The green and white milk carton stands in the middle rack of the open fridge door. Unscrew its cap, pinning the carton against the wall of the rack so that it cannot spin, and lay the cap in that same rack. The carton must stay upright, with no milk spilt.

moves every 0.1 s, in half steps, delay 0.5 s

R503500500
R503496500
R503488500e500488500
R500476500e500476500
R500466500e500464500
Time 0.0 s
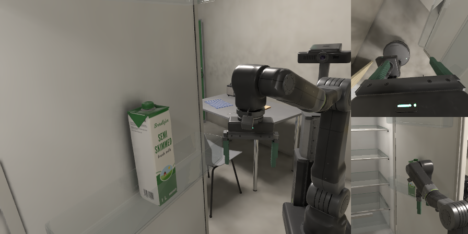C520 R543590396500600500403500526110e622556437

R503458500e500460500
R503448500e499460498
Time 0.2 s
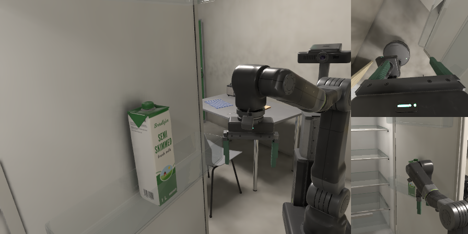C520 R543590396500600500403500526110e622556437

R503450500e499460498
R501458502e500460500
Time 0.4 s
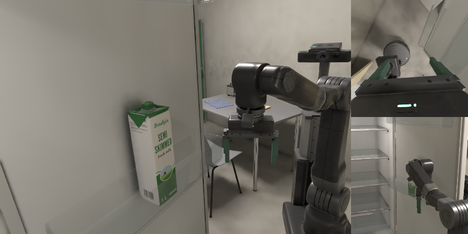C520 R543587396500600500403500526110e622554437

R501460502e500460500
R503458500e500460500
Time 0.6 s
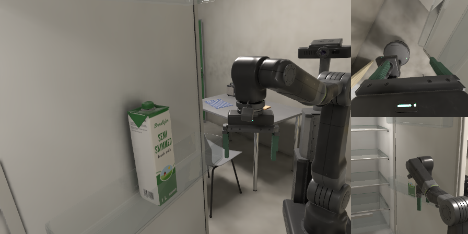C520 R543583396500600500403500526110e622549437

R503456500e500460500
R503460500e500460500
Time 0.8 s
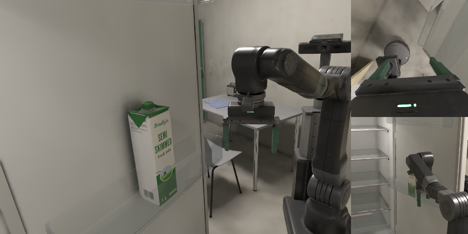C520 R543577396500600500403500526110e622545437

R502460499e500460500
R502460499e500460500
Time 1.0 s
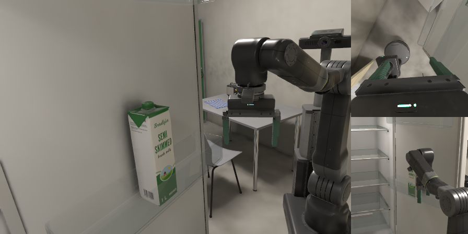C520 R543573396500600500403500526110e622541437

R501460502e500460500
R501460502e500460500
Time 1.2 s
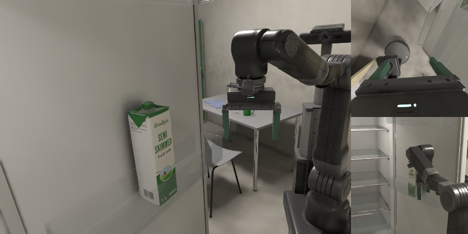C520 R543568396500600500403500526110e622536437

R503460500e501460502
R503458500e500460500
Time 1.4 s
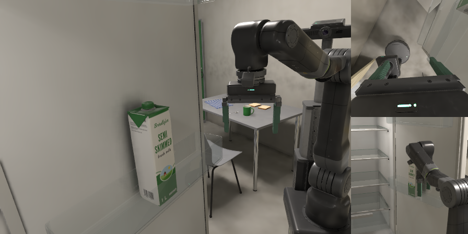C520 R543564396500600500403500526110e622532437

R503460500e501460502
R503462500e500460500
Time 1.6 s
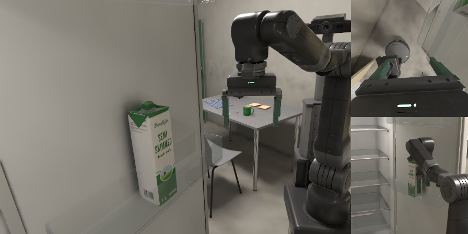C520 R543559396500600500403500526110e622527437

R503460500e500460500
R503460500e500460500
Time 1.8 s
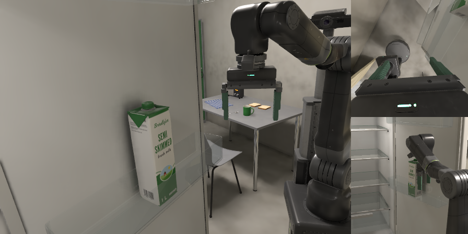C520 R543555396500600500403500526110e622523437

R503468500e501460502
R501480502e503468503
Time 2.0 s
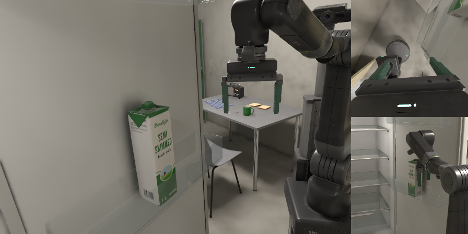C520 R543551396500600500403500526110e622518437

Re501484502
hold
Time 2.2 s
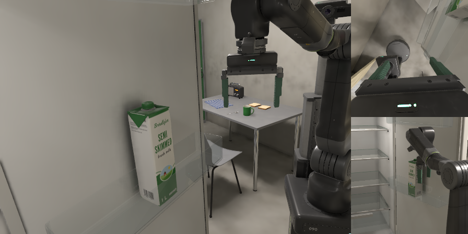C520 R543546396500600500403500526110e622514437

hold
R502496499
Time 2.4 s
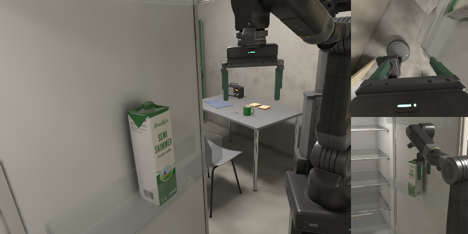C520 R543543396500600500403500526110e622510437

hold
hold
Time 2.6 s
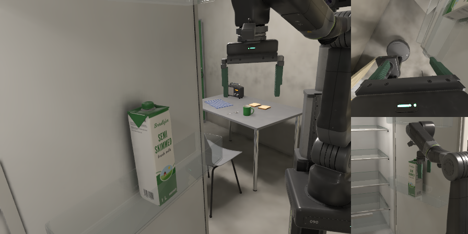C520 R543542396500600500403500526110e622507437

R499498496501504502500
R492496491504510505497
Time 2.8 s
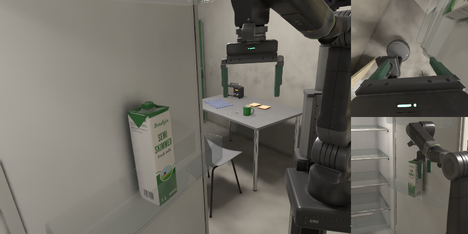C520 R543542396500600500403500526110e622508437

R482494481506518511500
R471492472507526515487
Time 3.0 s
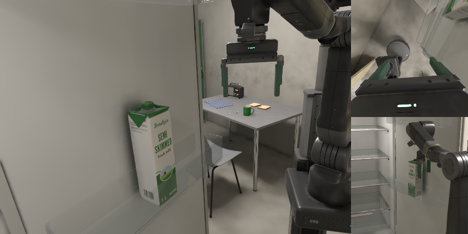C520 R543542396500600500403500526110e622508437

R461488462509536521500
R452486454510544525477
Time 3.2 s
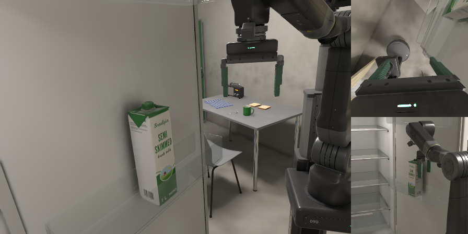C520 R543542396500600500404500527110e622508437

R449484451507548530500
R449484451504550533487
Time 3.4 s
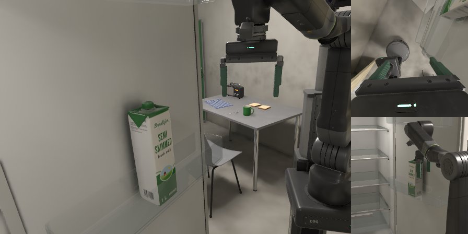C520 R541541394496600503406496533110e621508435

R453482456501550536500
R453480459499550537491
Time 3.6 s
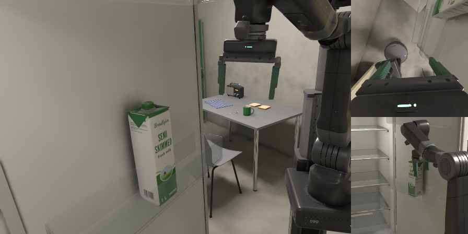C520 R536540390490599507412487545097e618509431

R454478463497548537500
R455478467495546538497
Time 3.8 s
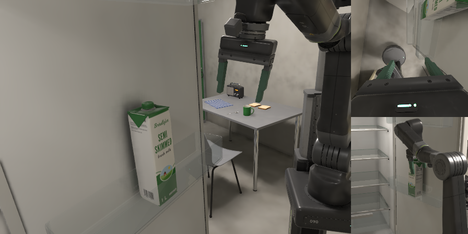C520 R530538384481597513423477560083e614511426

R456478472493546539500
R457478476491546539500
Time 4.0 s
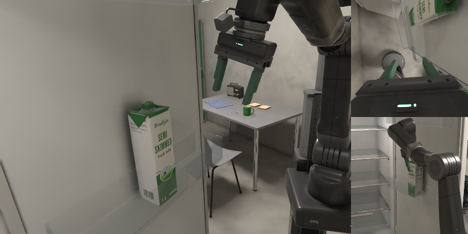C520 R525536379471594519440467573070e610513420

R458478480488544541500
R459476485488542541500
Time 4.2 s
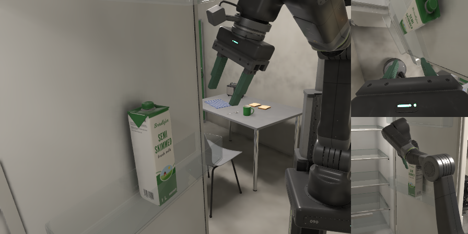C520 R519534375462590524460461583061e607515415

R460476489486542543500
R460478492486540543500
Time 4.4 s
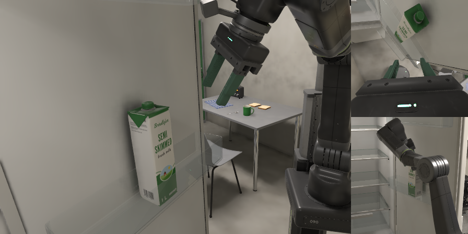C520 R514532371454584529481459589058e604518410

R462476498486538543500
R464476504485536541500
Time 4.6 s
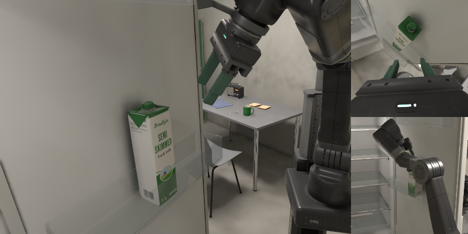C520 R509530369447578534503462592058e601520405

R470480507487530537500
R477484506491524530500
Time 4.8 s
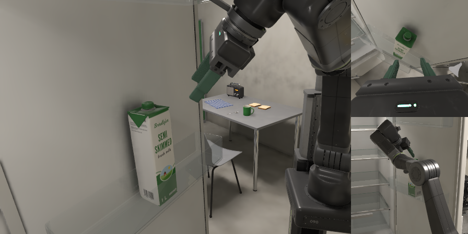C520 R504527367442571539524469592058e598524401

R487488506494516521500
R494492505495510512500
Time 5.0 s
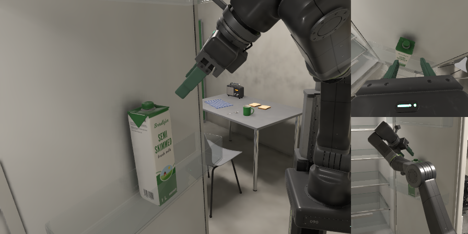C520 R500525366437564545542479588058e595527397

R499494506498504507500
hold
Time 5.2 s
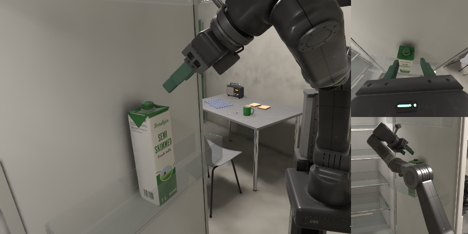C520 R496523367434557549554491584058e593529395

hold
R504498502500500500500
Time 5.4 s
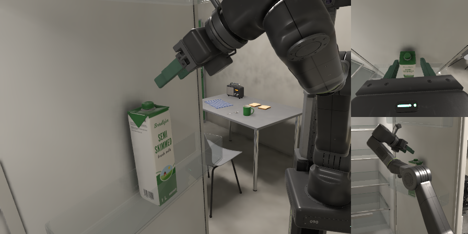C520 R494522367433553552560497580058e591531393

R503500503
R500502503
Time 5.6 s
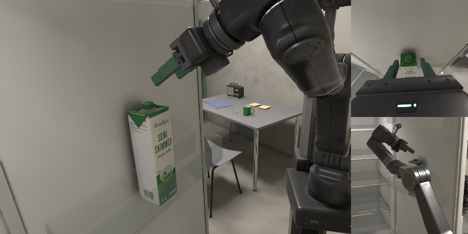C520 R493521367433552553562500579058e590532393

R497504505500502500497
R489512509503504503500
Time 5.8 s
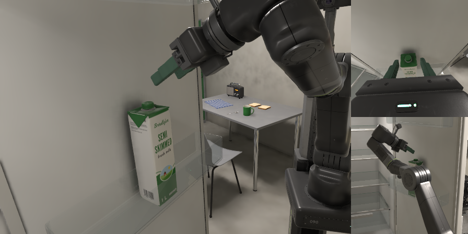C520 R493521367433551553562500579058e591531393

R483520511504508505500
R478526511506512508500
R472532510509516511494
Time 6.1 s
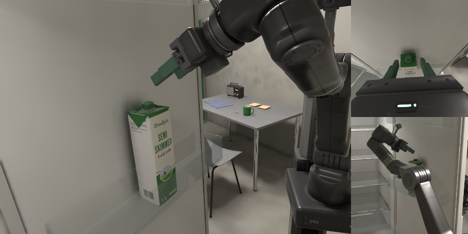C520 R493521367433551553562500579058e590532393

R472534516513520513500
R474530522514520514500
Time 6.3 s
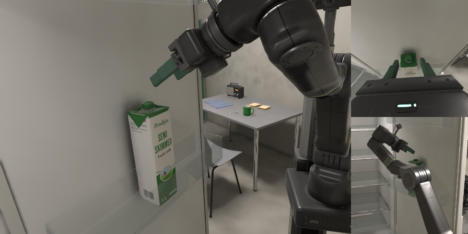C520 R492522368433551554563500578058e590532393

R478524523512516511500
R484518524506510508497
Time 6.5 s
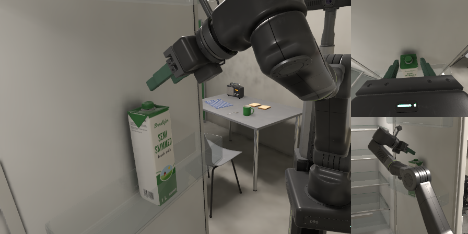C520 R490525369434549557565500576055e587534392

R489512522503504503500
R496506514500500500460
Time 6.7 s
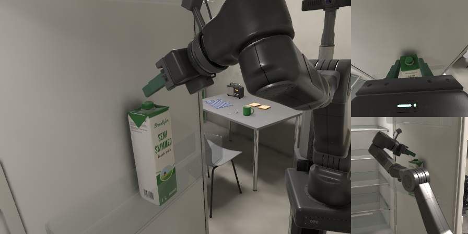C520 R486529370436543563570500571049e584538391

R499502506500500500460
R501500502500500500473
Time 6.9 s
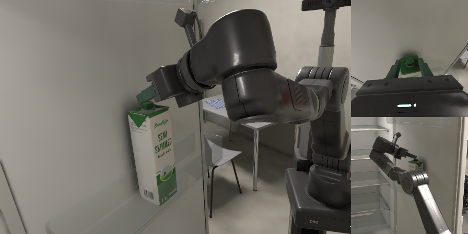C520 R483532372439537570575500566049e581540390

hold
R503500503
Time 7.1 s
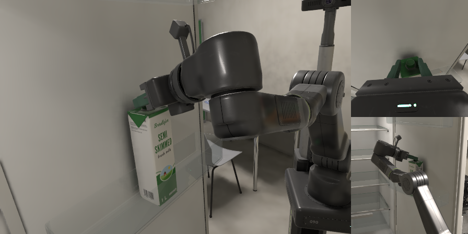C520 R480534375440534573577500563046e580540391

hold
hold
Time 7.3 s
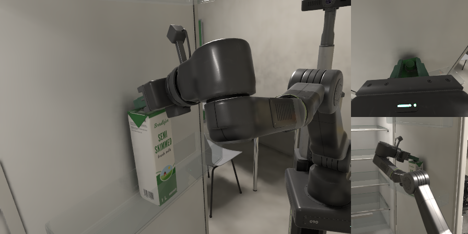C520 R480535376440534573577500563027e580540391

hold
hold
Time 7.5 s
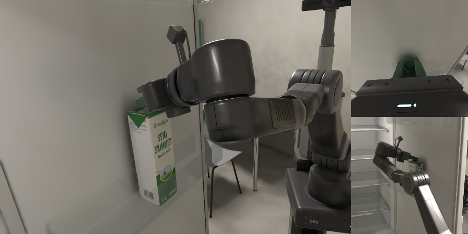C520 R480535375440534573577500563026e580540391

R501496502
R501492502
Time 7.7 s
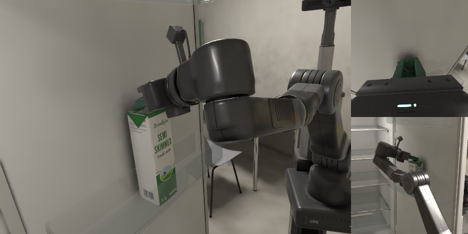C520 R480535376440534573577500563026e580540391

R499492506
R498492510
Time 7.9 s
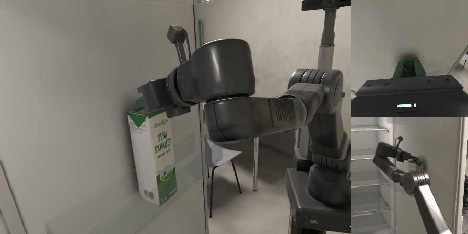C520 R480535376440534573577500563026e580540391

R495492512
R491492515
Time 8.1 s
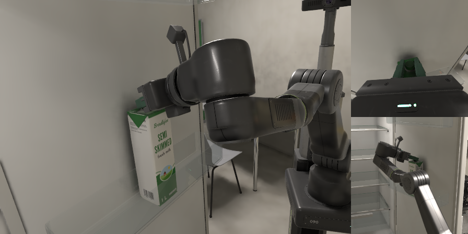C520 R480535376440534573577500563026e580540391

R493496514
R493498511
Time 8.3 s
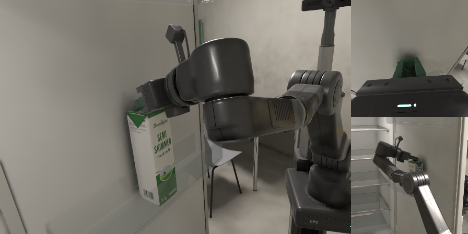C520 R479535375441535573577499563026e579541391

R493500511
R489500512
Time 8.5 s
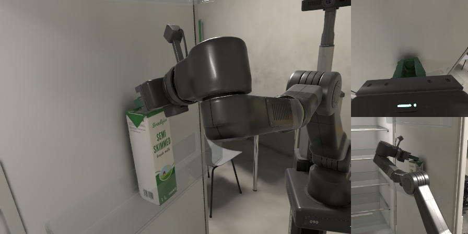C520 R479535376441535572577499563026e579541391

hold
hold
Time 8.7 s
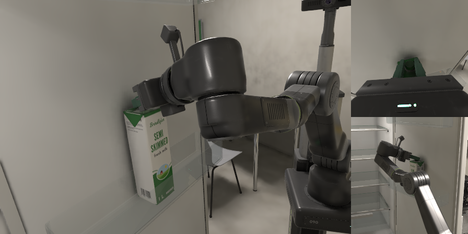C520 R477535378441535573577500563026e578541392

R494500508501494502500
R494500508501488502500
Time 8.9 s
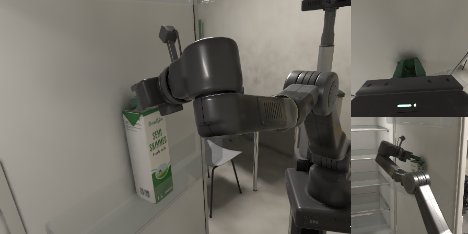C520 R476535378441535572577500563026e577541392

R492500506500482503500
R492500506501476502500
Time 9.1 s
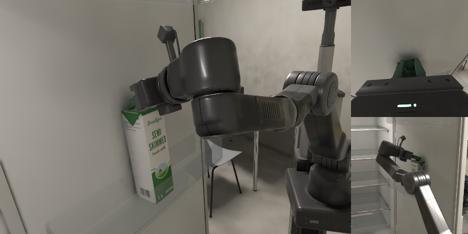C520 R476535379441535573577500563026e577542392

R492500506501474502500
R491500508500472500500
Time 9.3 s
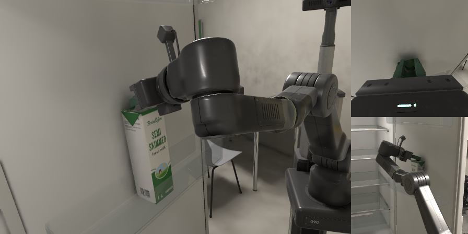C520 R476535379441535572577500564026e578540393

R491500508500462500500
R491500508501452502500
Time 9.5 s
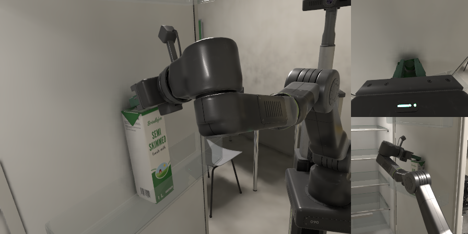C520 R476535379437535570574500567026e581536395

R494500505501446502500
R497502503501442502500
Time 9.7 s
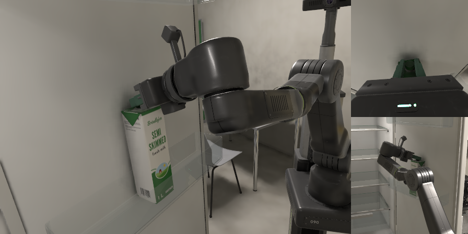C520 R476535378431534564568500573026e585531400

R497502503503438500500
R498502504503438500500
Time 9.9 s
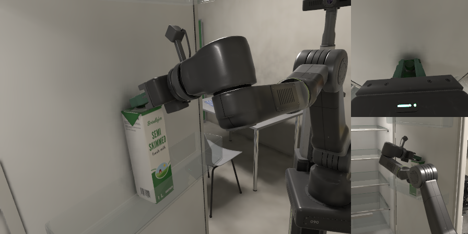C520 R476535378424535556559500581026e591525405

R500502503503438500500
R500504503504440499500
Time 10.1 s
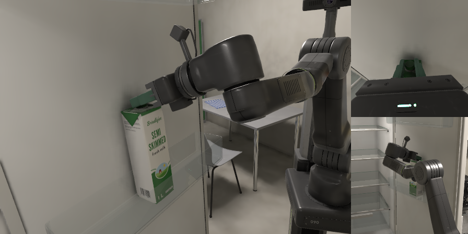C520 R475535378415534540542501591026e598519413

R500502503504450499500
R499502506503462500500
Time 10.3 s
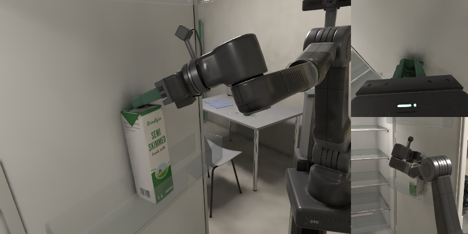C520 R475535377408534519521501598026e604514422

R498502504504470502500
R499502506504478502500
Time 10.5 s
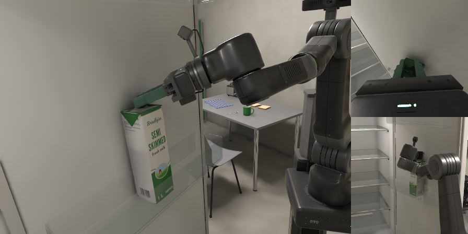C520 R475535377406534496497502600026e608511428

R503502500504486502500
R507502496
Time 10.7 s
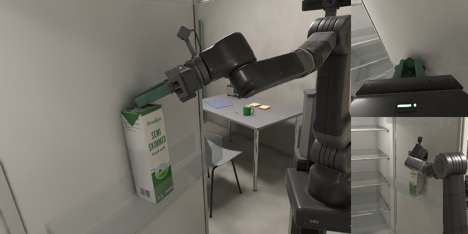C520 R475535377409534476475502597026e611510431

R513502494
R513502494
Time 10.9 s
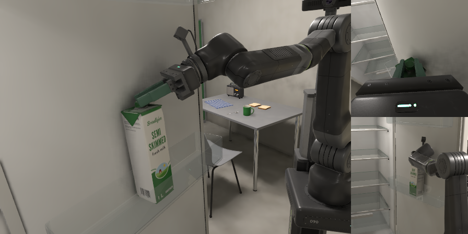C520 R475534376413534463462502592026e611510433

R509502495502500499514
R506500498
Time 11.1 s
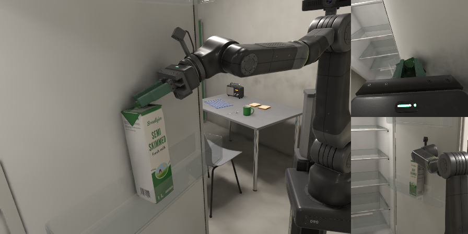C520 R475534376416533457455502589026e611510433

hold
hold
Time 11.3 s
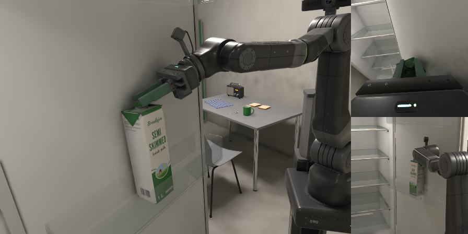C520 R476535376417533456454501589026e612510433

hold
hold
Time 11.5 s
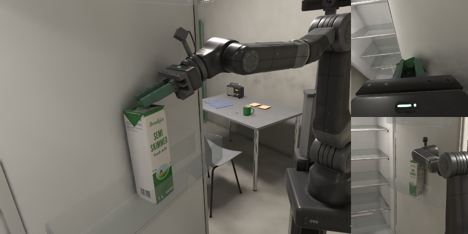C520 R477535375416533456454500589026e613510433

R503500500500504500500
R503500503500510500500
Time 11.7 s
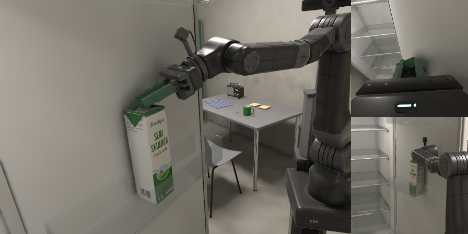C520 R477535375416533456454500589026e613510433

R503500503502520499500
R503498500500530500500
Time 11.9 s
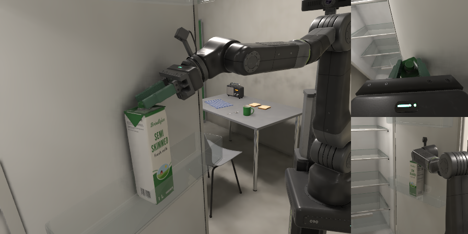C520 R477535375417534456454500589040e613510433

R503498500500536500500
R501498502500546500500
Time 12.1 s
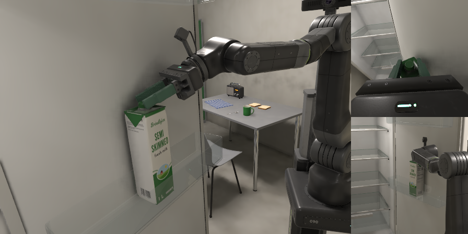C520 R477535375416534457454500589040e613510433

R501498504498560501500
R501498504500570503500
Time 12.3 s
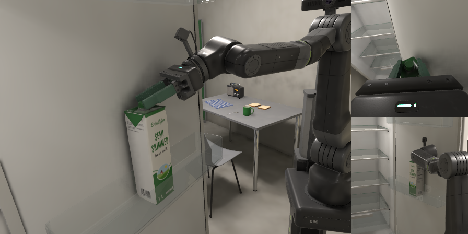C520 R477535375414534461459500591040e612510433

R501496504500572503500
R502496506500574503500
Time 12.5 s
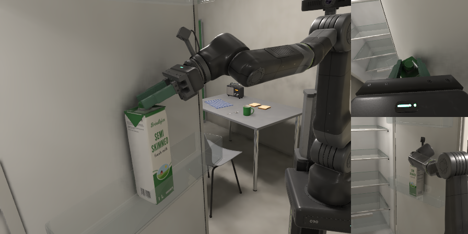C520 R477535375410535472470500596040e612510431

R504496507500574500500
R507498505500568500500
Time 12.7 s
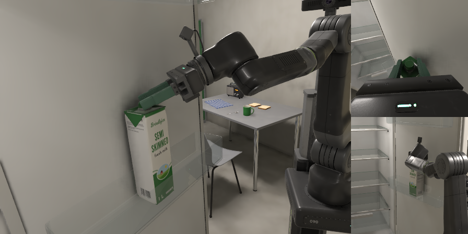C520 R477535376407535490489500599040e609512427

R507500505500560500500
R507500505500546500500
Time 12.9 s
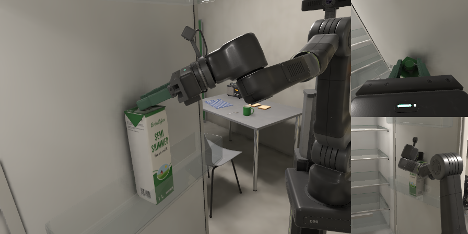C520 R477535376407535515516500599040e603515419

R505500506500530500500
R505498506500516500500
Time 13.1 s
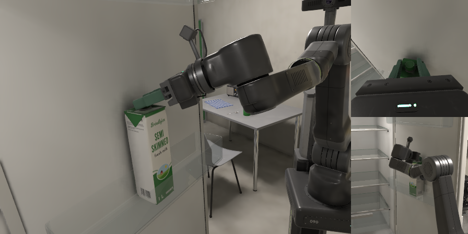C520 R477535377415534540543500591040e595522408

hold
hold
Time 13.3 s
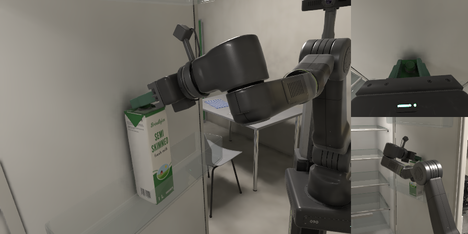C520 R477535377427534559563500578040e586531398

R503500503
hold
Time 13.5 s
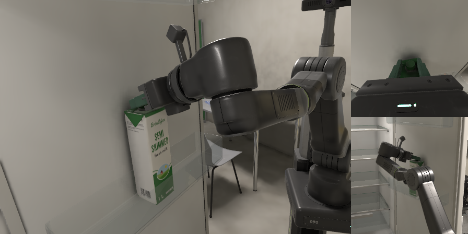C520 R478535377437534570574501567040e580538393

hold
hold
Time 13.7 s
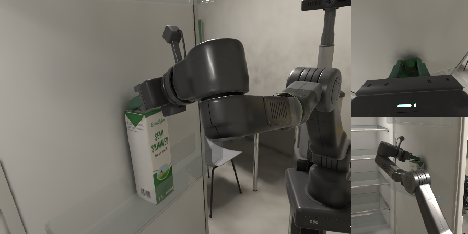C520 R478535377440534572577501564040e579540392

hold
R507496502
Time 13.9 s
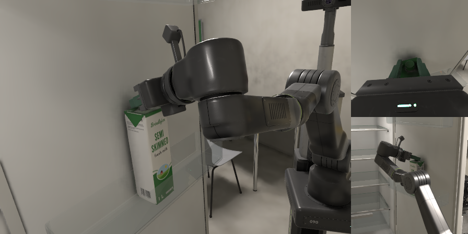C520 R478535377440534572577500564040e579540392

hold
R505496503
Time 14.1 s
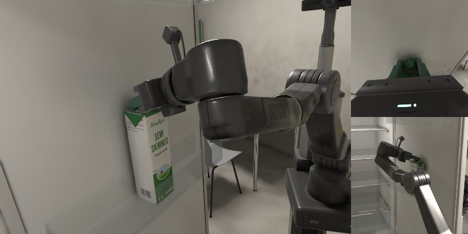C520 R478535377440534572577500564040e579540392

hold
hold
R503500500500502500494
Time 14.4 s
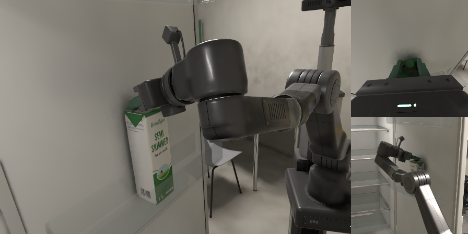C520 R478535377440534572577500564040e579540392

R503500500500502500460
hold
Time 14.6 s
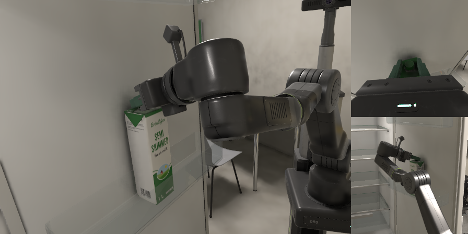C520 R478535377440534572577500564040e579539392

R504498502
hold
hold
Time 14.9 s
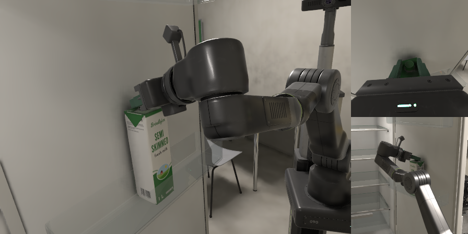C520 R478535377441534573577500563040e579540392

hold
R504498502500498500500
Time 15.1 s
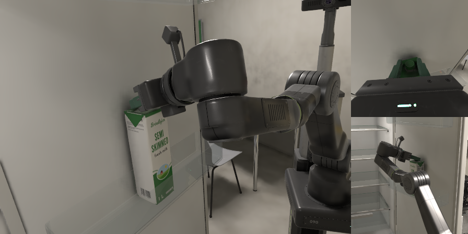C520 R478535377441534573578500563040e579541391

R503498500500492500500
R503498500500486500500
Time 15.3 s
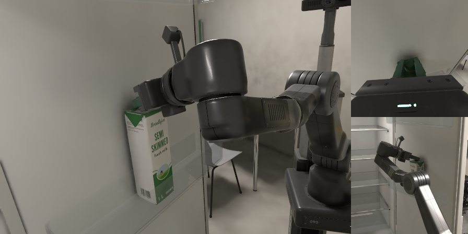C520 R478535377441534573578500563026e579541391

R501498502500474500500
R501498502500460500500
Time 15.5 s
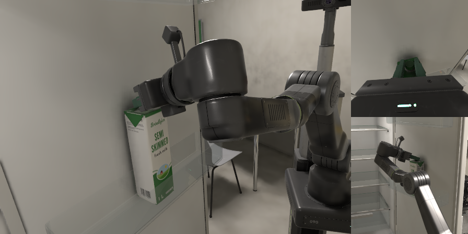C520 R478535377441534573578500563026e579541391

R503498500500450500500
R502498499500442500500
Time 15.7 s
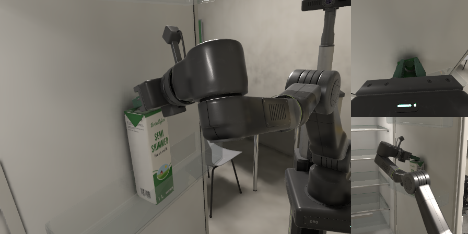C520 R478535377439534571576500565026e580539393

R500498497500440500500
R503498497500438500500
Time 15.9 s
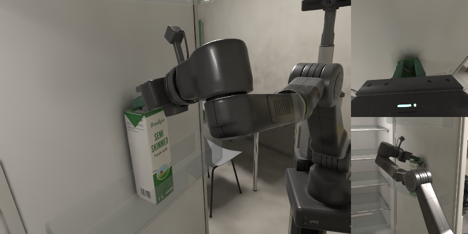C520 R478535377433534566570500571026e584533397

R502498496500438500500
R502498496500438500500
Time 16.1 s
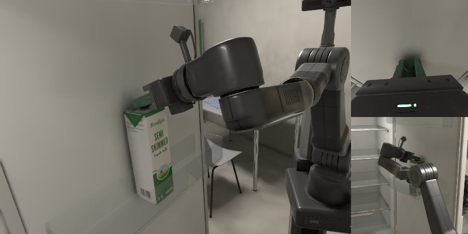C520 R478535377422534552556500583026e592525405

R502500496502438499500
R505500496500440500500
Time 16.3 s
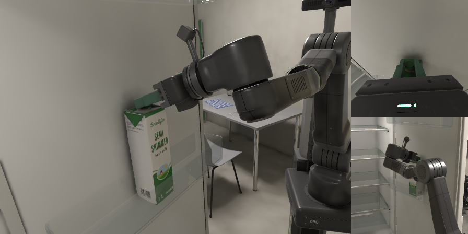C520 R477535376412534533536500593026e599518414

R505500496500450500500
R503500497502460499500
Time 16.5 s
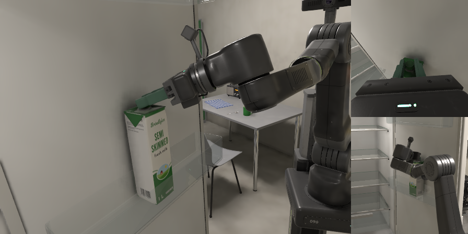C520 R477535376407534512513500599026e605513422

R502500499502470499500
R504498499501478502514
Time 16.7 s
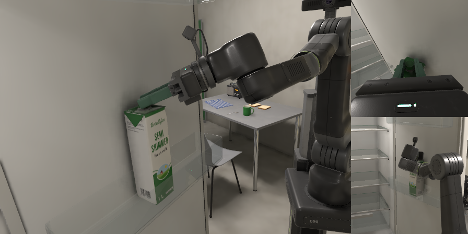C520 R477535375407534490490500599026e610511428

R504498499501488502500
hold
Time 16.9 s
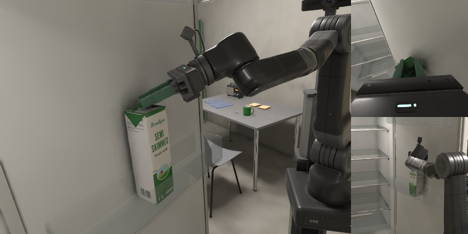C520 R478535375410534472470501595026e612510432

R503498500500498500500
hold
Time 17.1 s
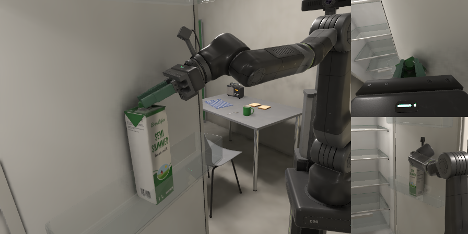C520 R478535375414534461459500591026e613510433

R503498503500504500500
R501498502500512500500
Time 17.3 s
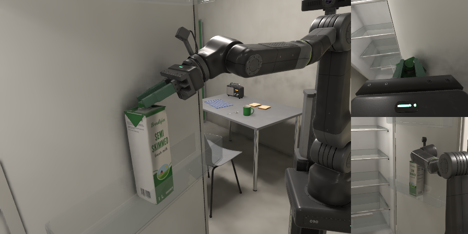C520 R478535375416534457454500589026e613510433

R503500500500522500500
R503500500500532500500
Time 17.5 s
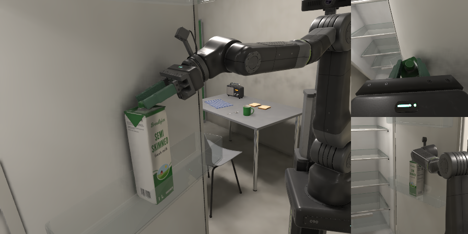C520 R478535375417534456454500589040e613510433

R503498500500538500500
R501498502500550500500
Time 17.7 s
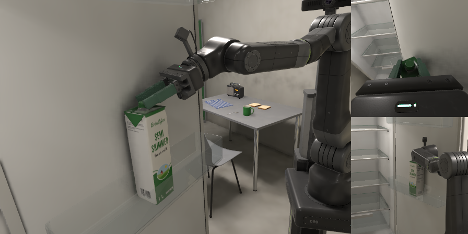C520 R478535375416534457455500589040e613510433

R501498504501564502500
R501496504500570503500
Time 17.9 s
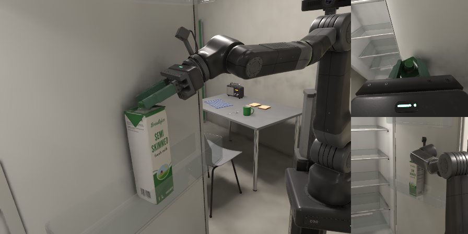C520 R478535375413535464462500592040e613510433

R502496506500572503500
R504496507498574501500
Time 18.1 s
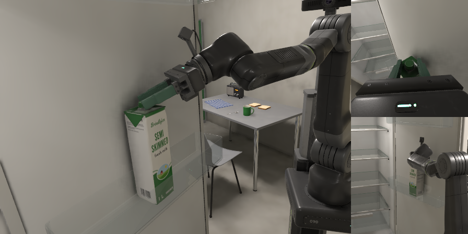C520 R478535375409535477475500597040e612510431

R504498507500574500500
R504498505500566500500
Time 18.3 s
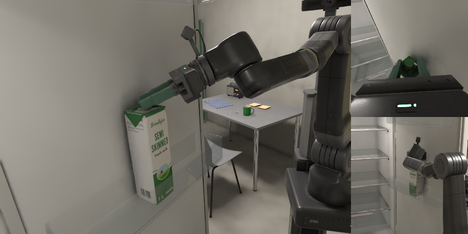C520 R477535376406535499499499600040e608512426

R505500503500558500500
R507500505500544500500
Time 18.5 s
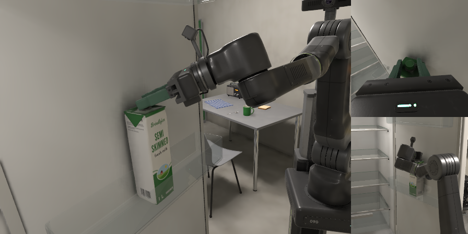C520 R477535376409534524525500597040e602516418

R505502506500528500500
R506498508502514499500
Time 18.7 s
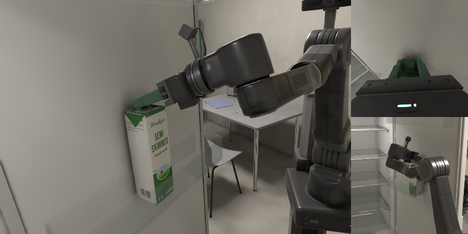C520 R478534377419534548551500586040e594523407

hold
hold
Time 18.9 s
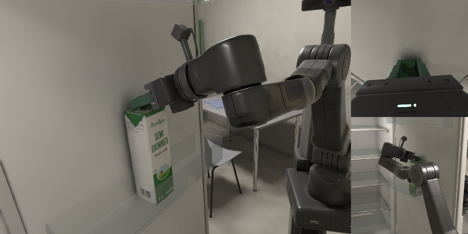C520 R478534376431534564568501573040e585532397

hold
hold
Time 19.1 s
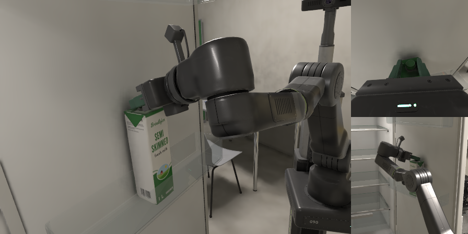C520 R478535377439534571576501565040e580539393

hold
R501500502498500501494
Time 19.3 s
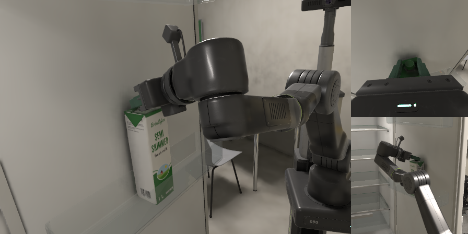C520 R478535377441534573577500563040e579540392

R500500500498500501460
hold
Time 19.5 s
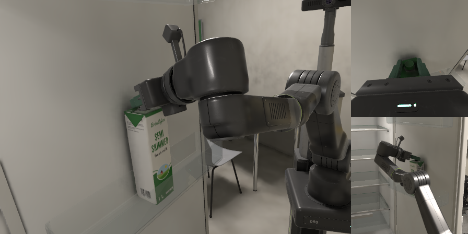C520 R478535377441534573577500563040e579540392

hold
hold
hold
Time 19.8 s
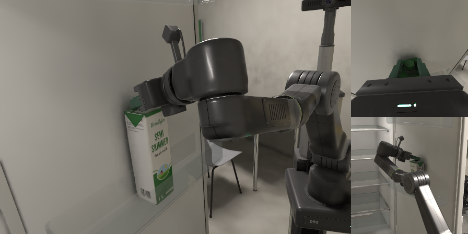C520 R478535377441534573577500563040e579541391

hold
hold
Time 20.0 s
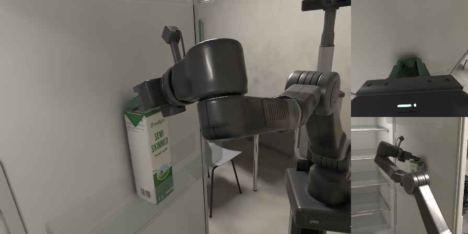C520 R478535377441534573577500563040e578541391

R503496503500494500500
R501496502500486500500
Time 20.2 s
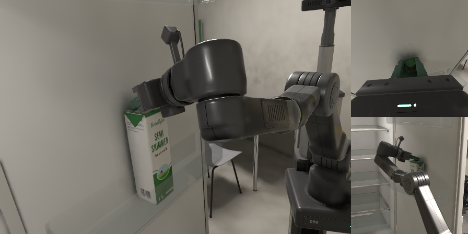C520 R478535377441535573577500563026e578541391

R503496500501472502500
R503496500501460502500
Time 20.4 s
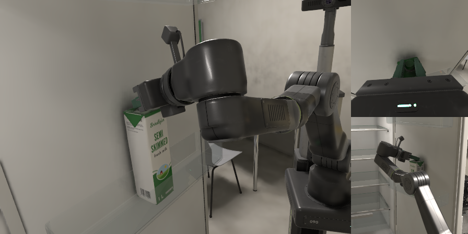C520 R478535377440534573577500563026e578541391

R503496500500450500500
R502496499500442500500
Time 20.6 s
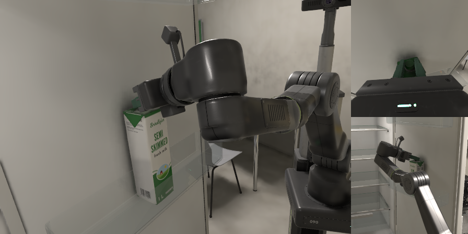C520 R478535377440534572577500564026e579540392

R502496499500440500500
R503496497500438500500
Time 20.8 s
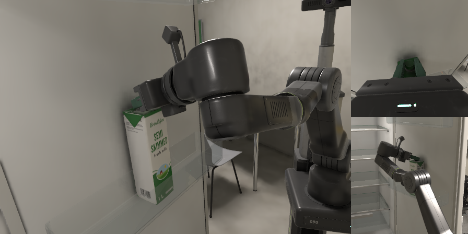C520 R477535376435534568572500569026e584533396

R503496497501438502500
R505498496501438502500
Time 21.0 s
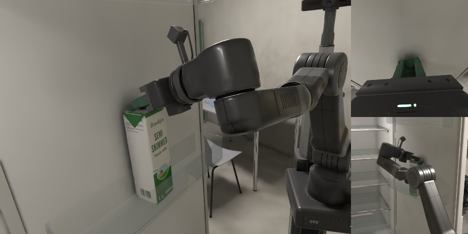C520 R477535376425534556560500580026e592525404

R505498496500438500500
R505498496500440500500
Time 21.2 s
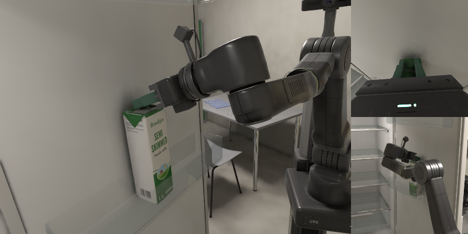C520 R477535376414534538541500591026e599518413

R503498497500450500500
R503498497501460502500
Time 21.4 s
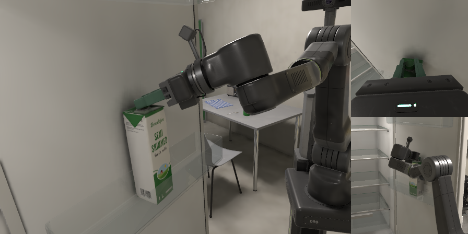C520 R477535376408535517519500598026e605514422

R503498497501470502500
R503498497501478502514
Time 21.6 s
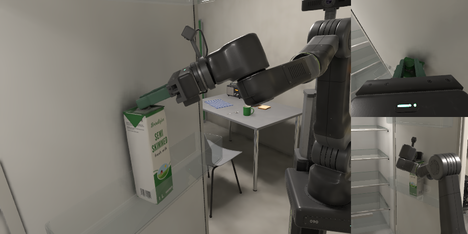C520 R477535375406534496495500600026e610511428

R503498497501488502500
hold
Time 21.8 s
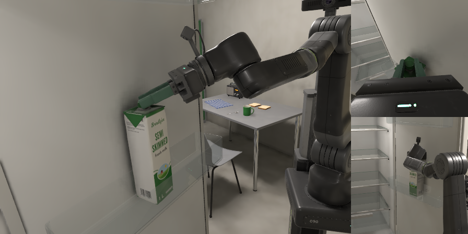C520 R477535375409534475474501597026e612510431

R502498499500498500500
hold
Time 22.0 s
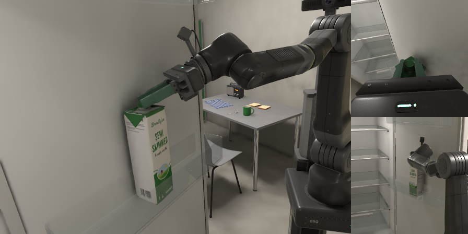C520 R477535375414534463461501592026e612510433

hold
hold
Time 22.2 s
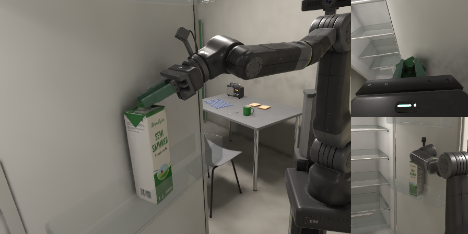C520 R477535374416534457455500589026e612510433

R504498502502506499500
R504498502503512497500
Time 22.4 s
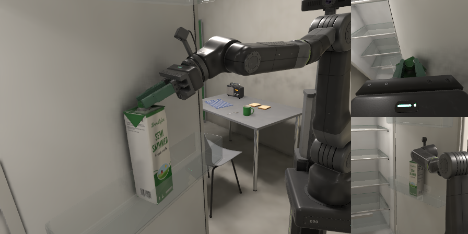C520 R477535374417534457454500589037e612510433

R503500500502526493500
R501500502503542487500
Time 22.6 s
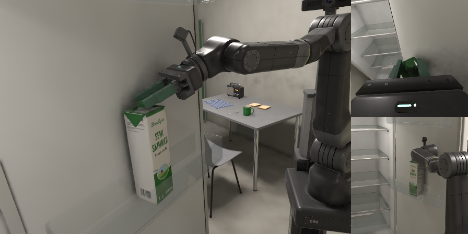C520 R477535374417534456453500589040e612510433

R500498503504554483500
R499496506503564482500
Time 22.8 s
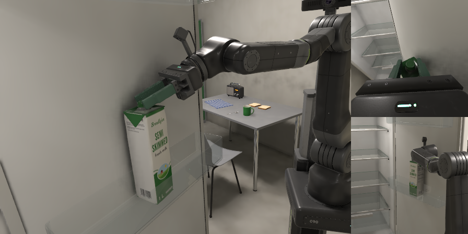C520 R477535374417535457454500589040e612510433

R498498507501572479500
R501500507498574478500
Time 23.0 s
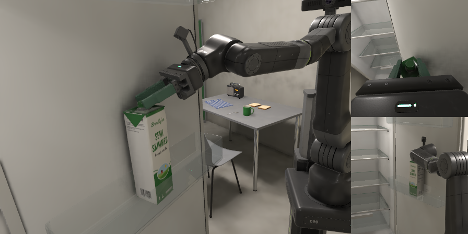C520 R477535374415537462460500592040e612510432

R502500506496568480500
R504500507493562482500
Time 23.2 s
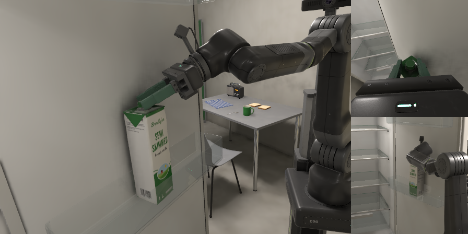C520 R477535375412542479477501597040e609511428

R505502506493550485500
R504502505495532491500
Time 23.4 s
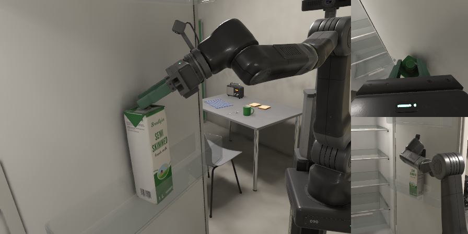C520 R477535375413549501502500600040e603515420

R505500506498518494500
hold
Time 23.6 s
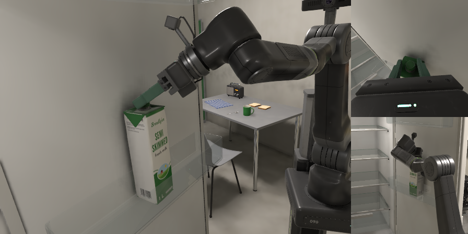C520 R477535376420556524529500596040e595521411

R504498502
hold
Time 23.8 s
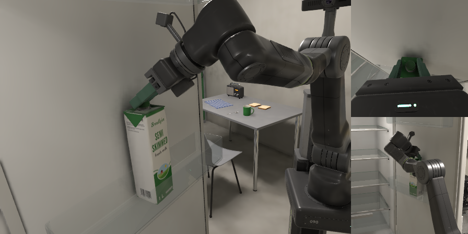C520 R477535376431561539549501587040e586529402

hold
R501498504498500501494
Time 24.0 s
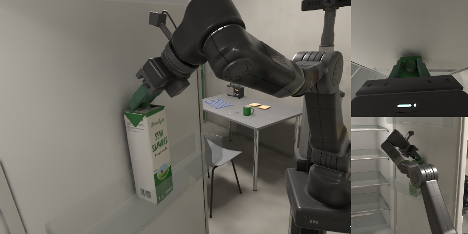C520 R477535376437564544557500582040e582533399

R501498507498500501460
hold
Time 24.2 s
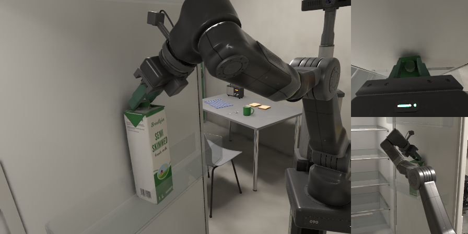C520 R477535377438564545559500581040e582534398

hold
R504498502
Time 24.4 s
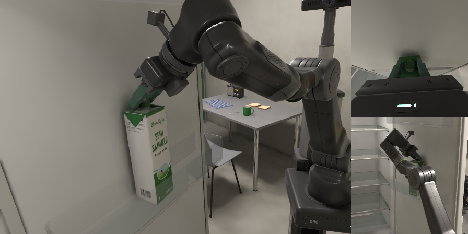C520 R477535377438564545559500581040e582534398

R504498502500498500500
R504498502500494500500
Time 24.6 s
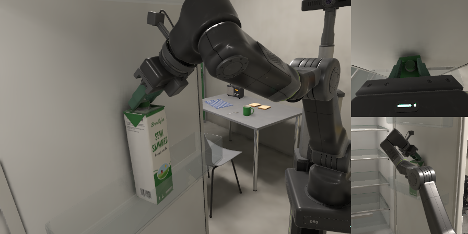C520 R477535377438564545559500581040e582534399

R503498500500486500500
R503498500500472500500
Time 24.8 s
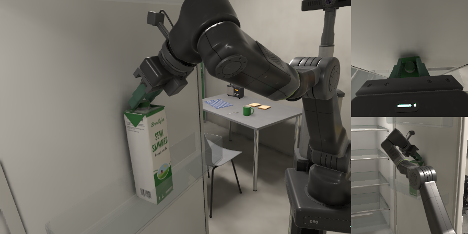C520 R477535377438564545559500581027e582533399

R502498499500460500500
R502498499500448500500
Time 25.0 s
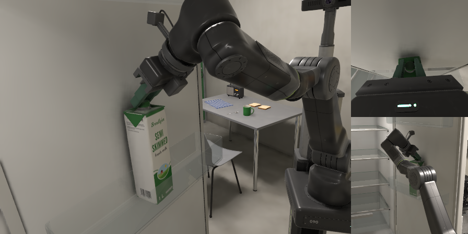C520 R477535377438564545559500581026e582533399

R503498497500442500500
R503498497500438500500
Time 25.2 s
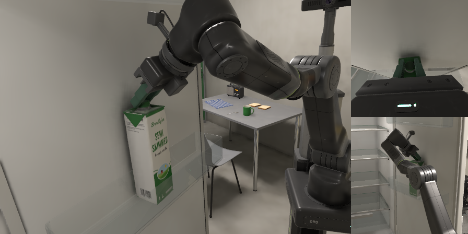C520 R476535377437564543556500583026e584531401

R502498496500438500500
R503498497500446500500
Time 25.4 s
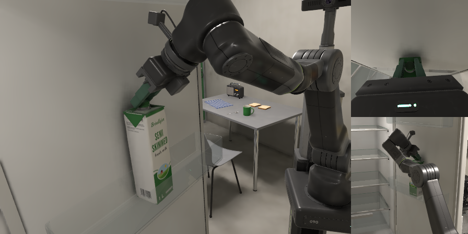C520 R476535377432564535546500589026e590525407

R504498499501454502500
R504498499501466502500
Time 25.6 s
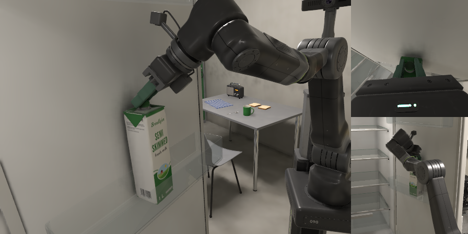C520 R476535377426564520527500596026e596519414

R504498499500480500500
R503496500500490500500
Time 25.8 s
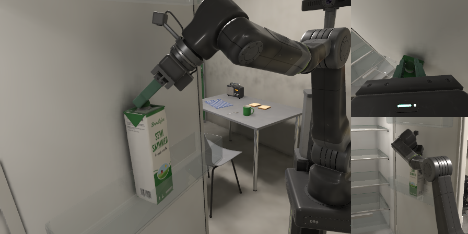C520 R476535376423564502503500600026e600516420

R504492502
R504486502
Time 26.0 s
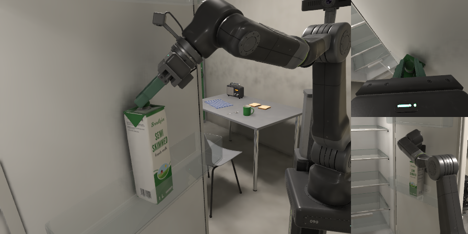C520 R476535375424564488484500599026e602514423

R504482502
R504484502
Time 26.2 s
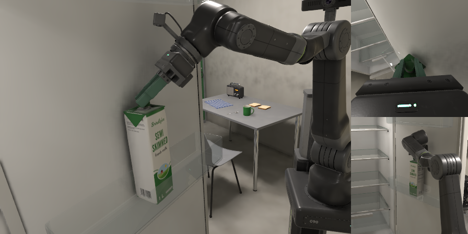C520 R476535375426564479473500596026e602514425

R503490500
R501494502
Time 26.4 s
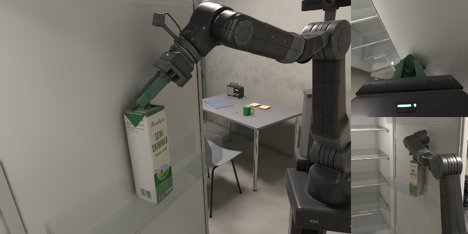C520 R476535375427564477471500596026e602514425

hold
hold
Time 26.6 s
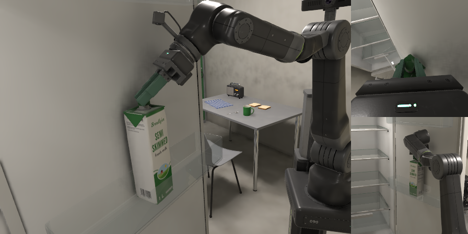C520 R476533375426564477471500596026e602514425

hold
R508496506500506500500
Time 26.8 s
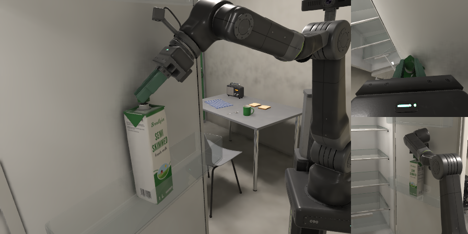C520 R476532375427564477471500596026e602514425

R513496513500512500500
R521494522500522500500
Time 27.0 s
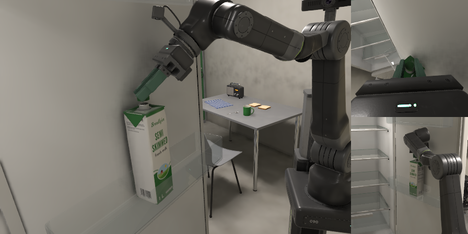C520 R476532375427564477471500596026e602514425

R530492533502532499500
R541496544502542496500
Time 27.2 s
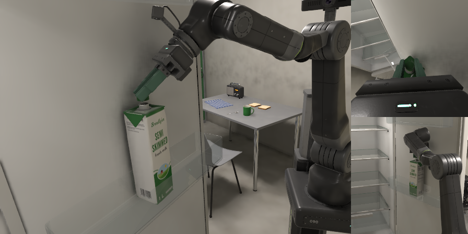C520 R476532375426564477471500596026e602514425

R549500550499548493500
R553514552499550486500
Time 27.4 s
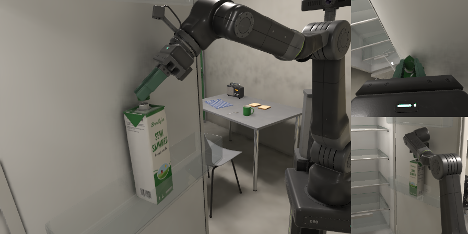C520 R477531376426564481475500597026e603514425

R555530551498548481500
R552554550495546475500
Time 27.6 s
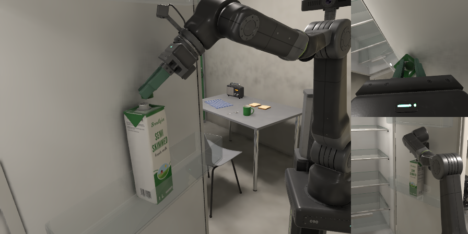C520 R480531380424564490487500599026e605513425

R546574550491544471500
R535590549487540469500
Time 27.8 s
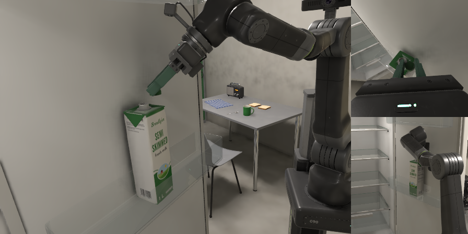C520 R485531385425566503504500600026e607512426

R524600545484534469500
R511604535484526472500
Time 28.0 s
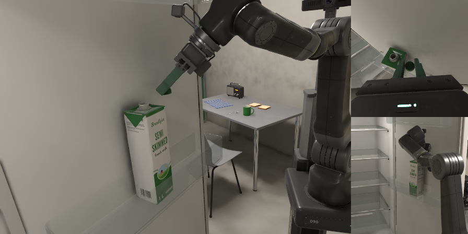C520 R490534391431571515523501597026e608512426

R502604524487518477500
R500604513491508486500
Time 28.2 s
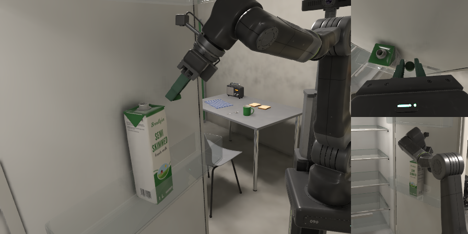C520 R495542396442578524538500592026e608512426

R501602504495502494500
R501590502
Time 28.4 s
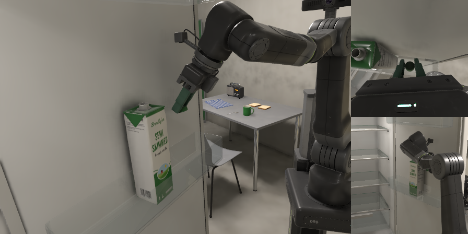C520 R498553401455586526550501586026e606512426

R503576500
R503558500
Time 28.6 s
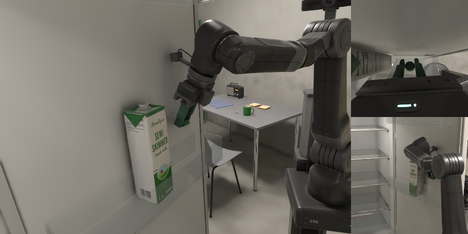C520 R498565404465591524557500582026e603513426

R503542500
R503526500
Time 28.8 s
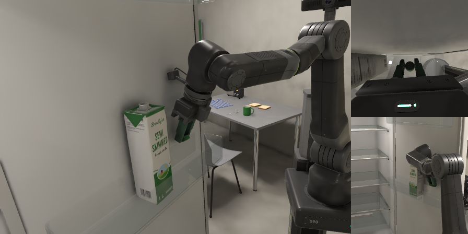C520 R497576404468592523558500582026e601514426

R503516500
hold
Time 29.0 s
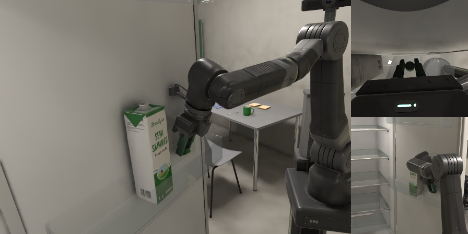C520 R497585404468592523558500582026e600514425

hold
R503502500500500500518
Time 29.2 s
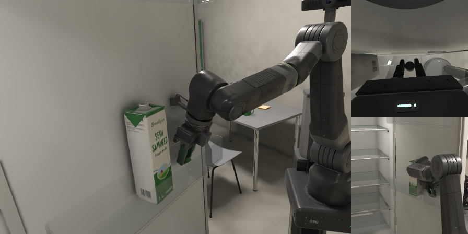C520 R497590404468592522558500582026e599515425

hold
hold
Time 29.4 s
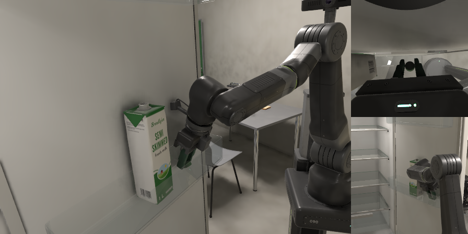C520 R497592404468592522557500582026e599515424

hold
hold
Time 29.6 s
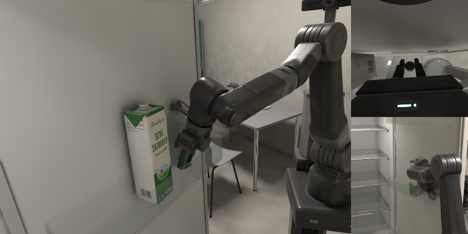C520 R497592404467592522557500582026e599515424

hold
hold
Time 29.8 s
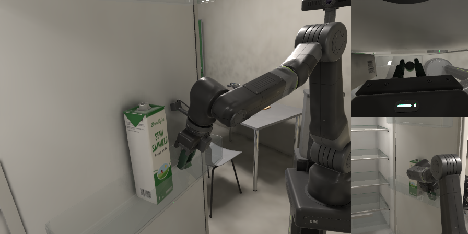C520 R497592404467592522557500582026e599515424

hold
R504496502
R504490502
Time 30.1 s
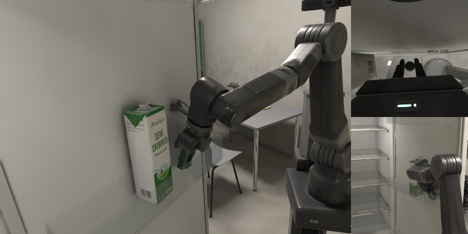C520 R497592404467592522557500582028e599515424

R503482500
R506466498
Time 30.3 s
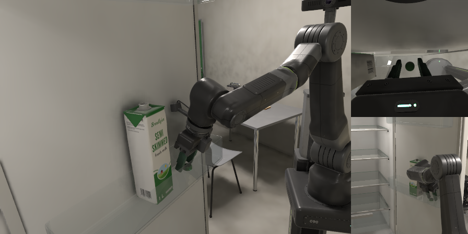C520 R497593404468592522557500582044e599515424

R510450497
R515432493
R520420486
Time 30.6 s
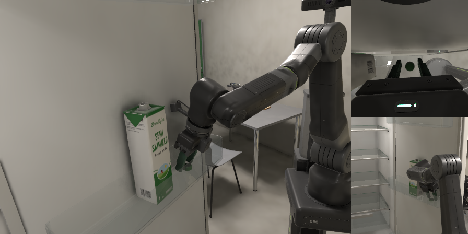C520 R498592404468592522557500582044e599515425

R531414477
R543416470502500499518
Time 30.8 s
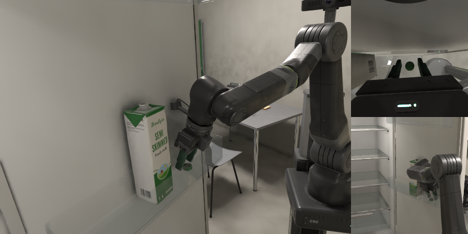C520 R497590404468592522557500582044e600515425

R550430464
R555448460500500500525
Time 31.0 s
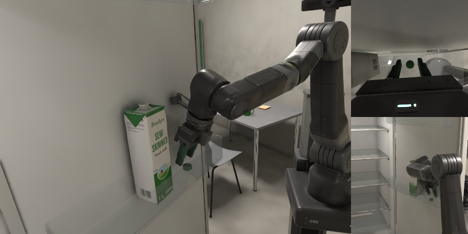C520 R499584403467592522557500582044e602514426

R552464462
R544478469499500498511
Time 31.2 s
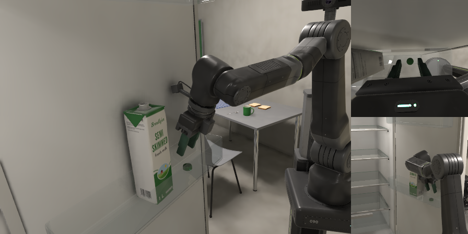C520 R501575402467592522557500582044e604513426

R531490477
R520496489
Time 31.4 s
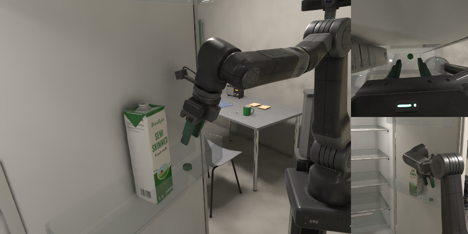C520 R506566398468592523557500582044e607512426

R510498497
R504498499
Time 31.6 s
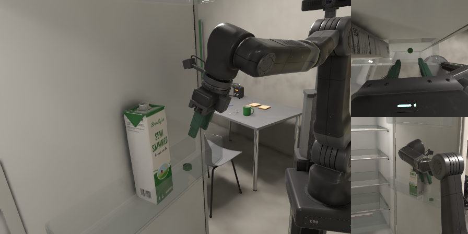C520 R511561393467592523557500582068e611511426

hold
hold
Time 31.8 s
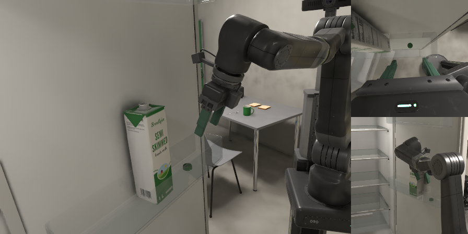C520 R516559390468592522557500582070e612511426

hold
hold
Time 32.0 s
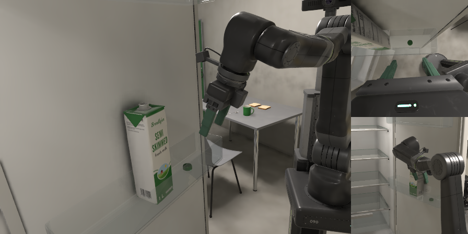C520 R517559389468592522557500582070e613511426

hold
hold
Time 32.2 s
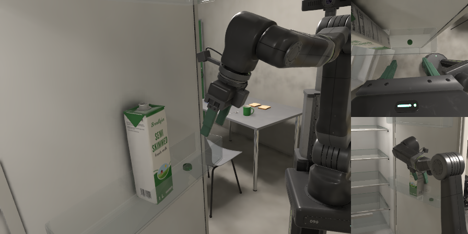C520 R517559389468592522557500582070e612511426

hold
hold
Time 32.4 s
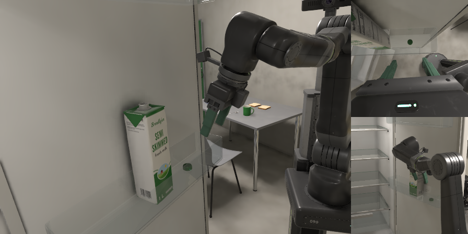C520 R517559389468592522557500582070e612511426

hold
hold
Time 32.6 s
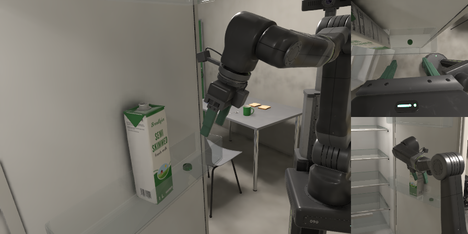C520 R517559389468592522557500582070e612511426

hold
hold
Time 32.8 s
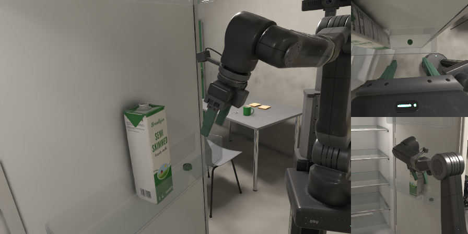C520 R517559389468592522557500582070e612511426

hold
hold
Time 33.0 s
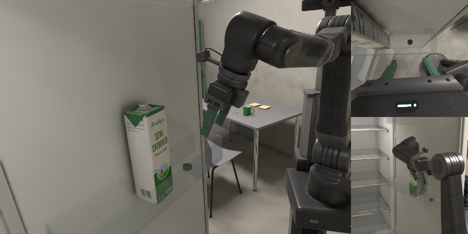C520 R517559389468592522557500582070e612511426

done
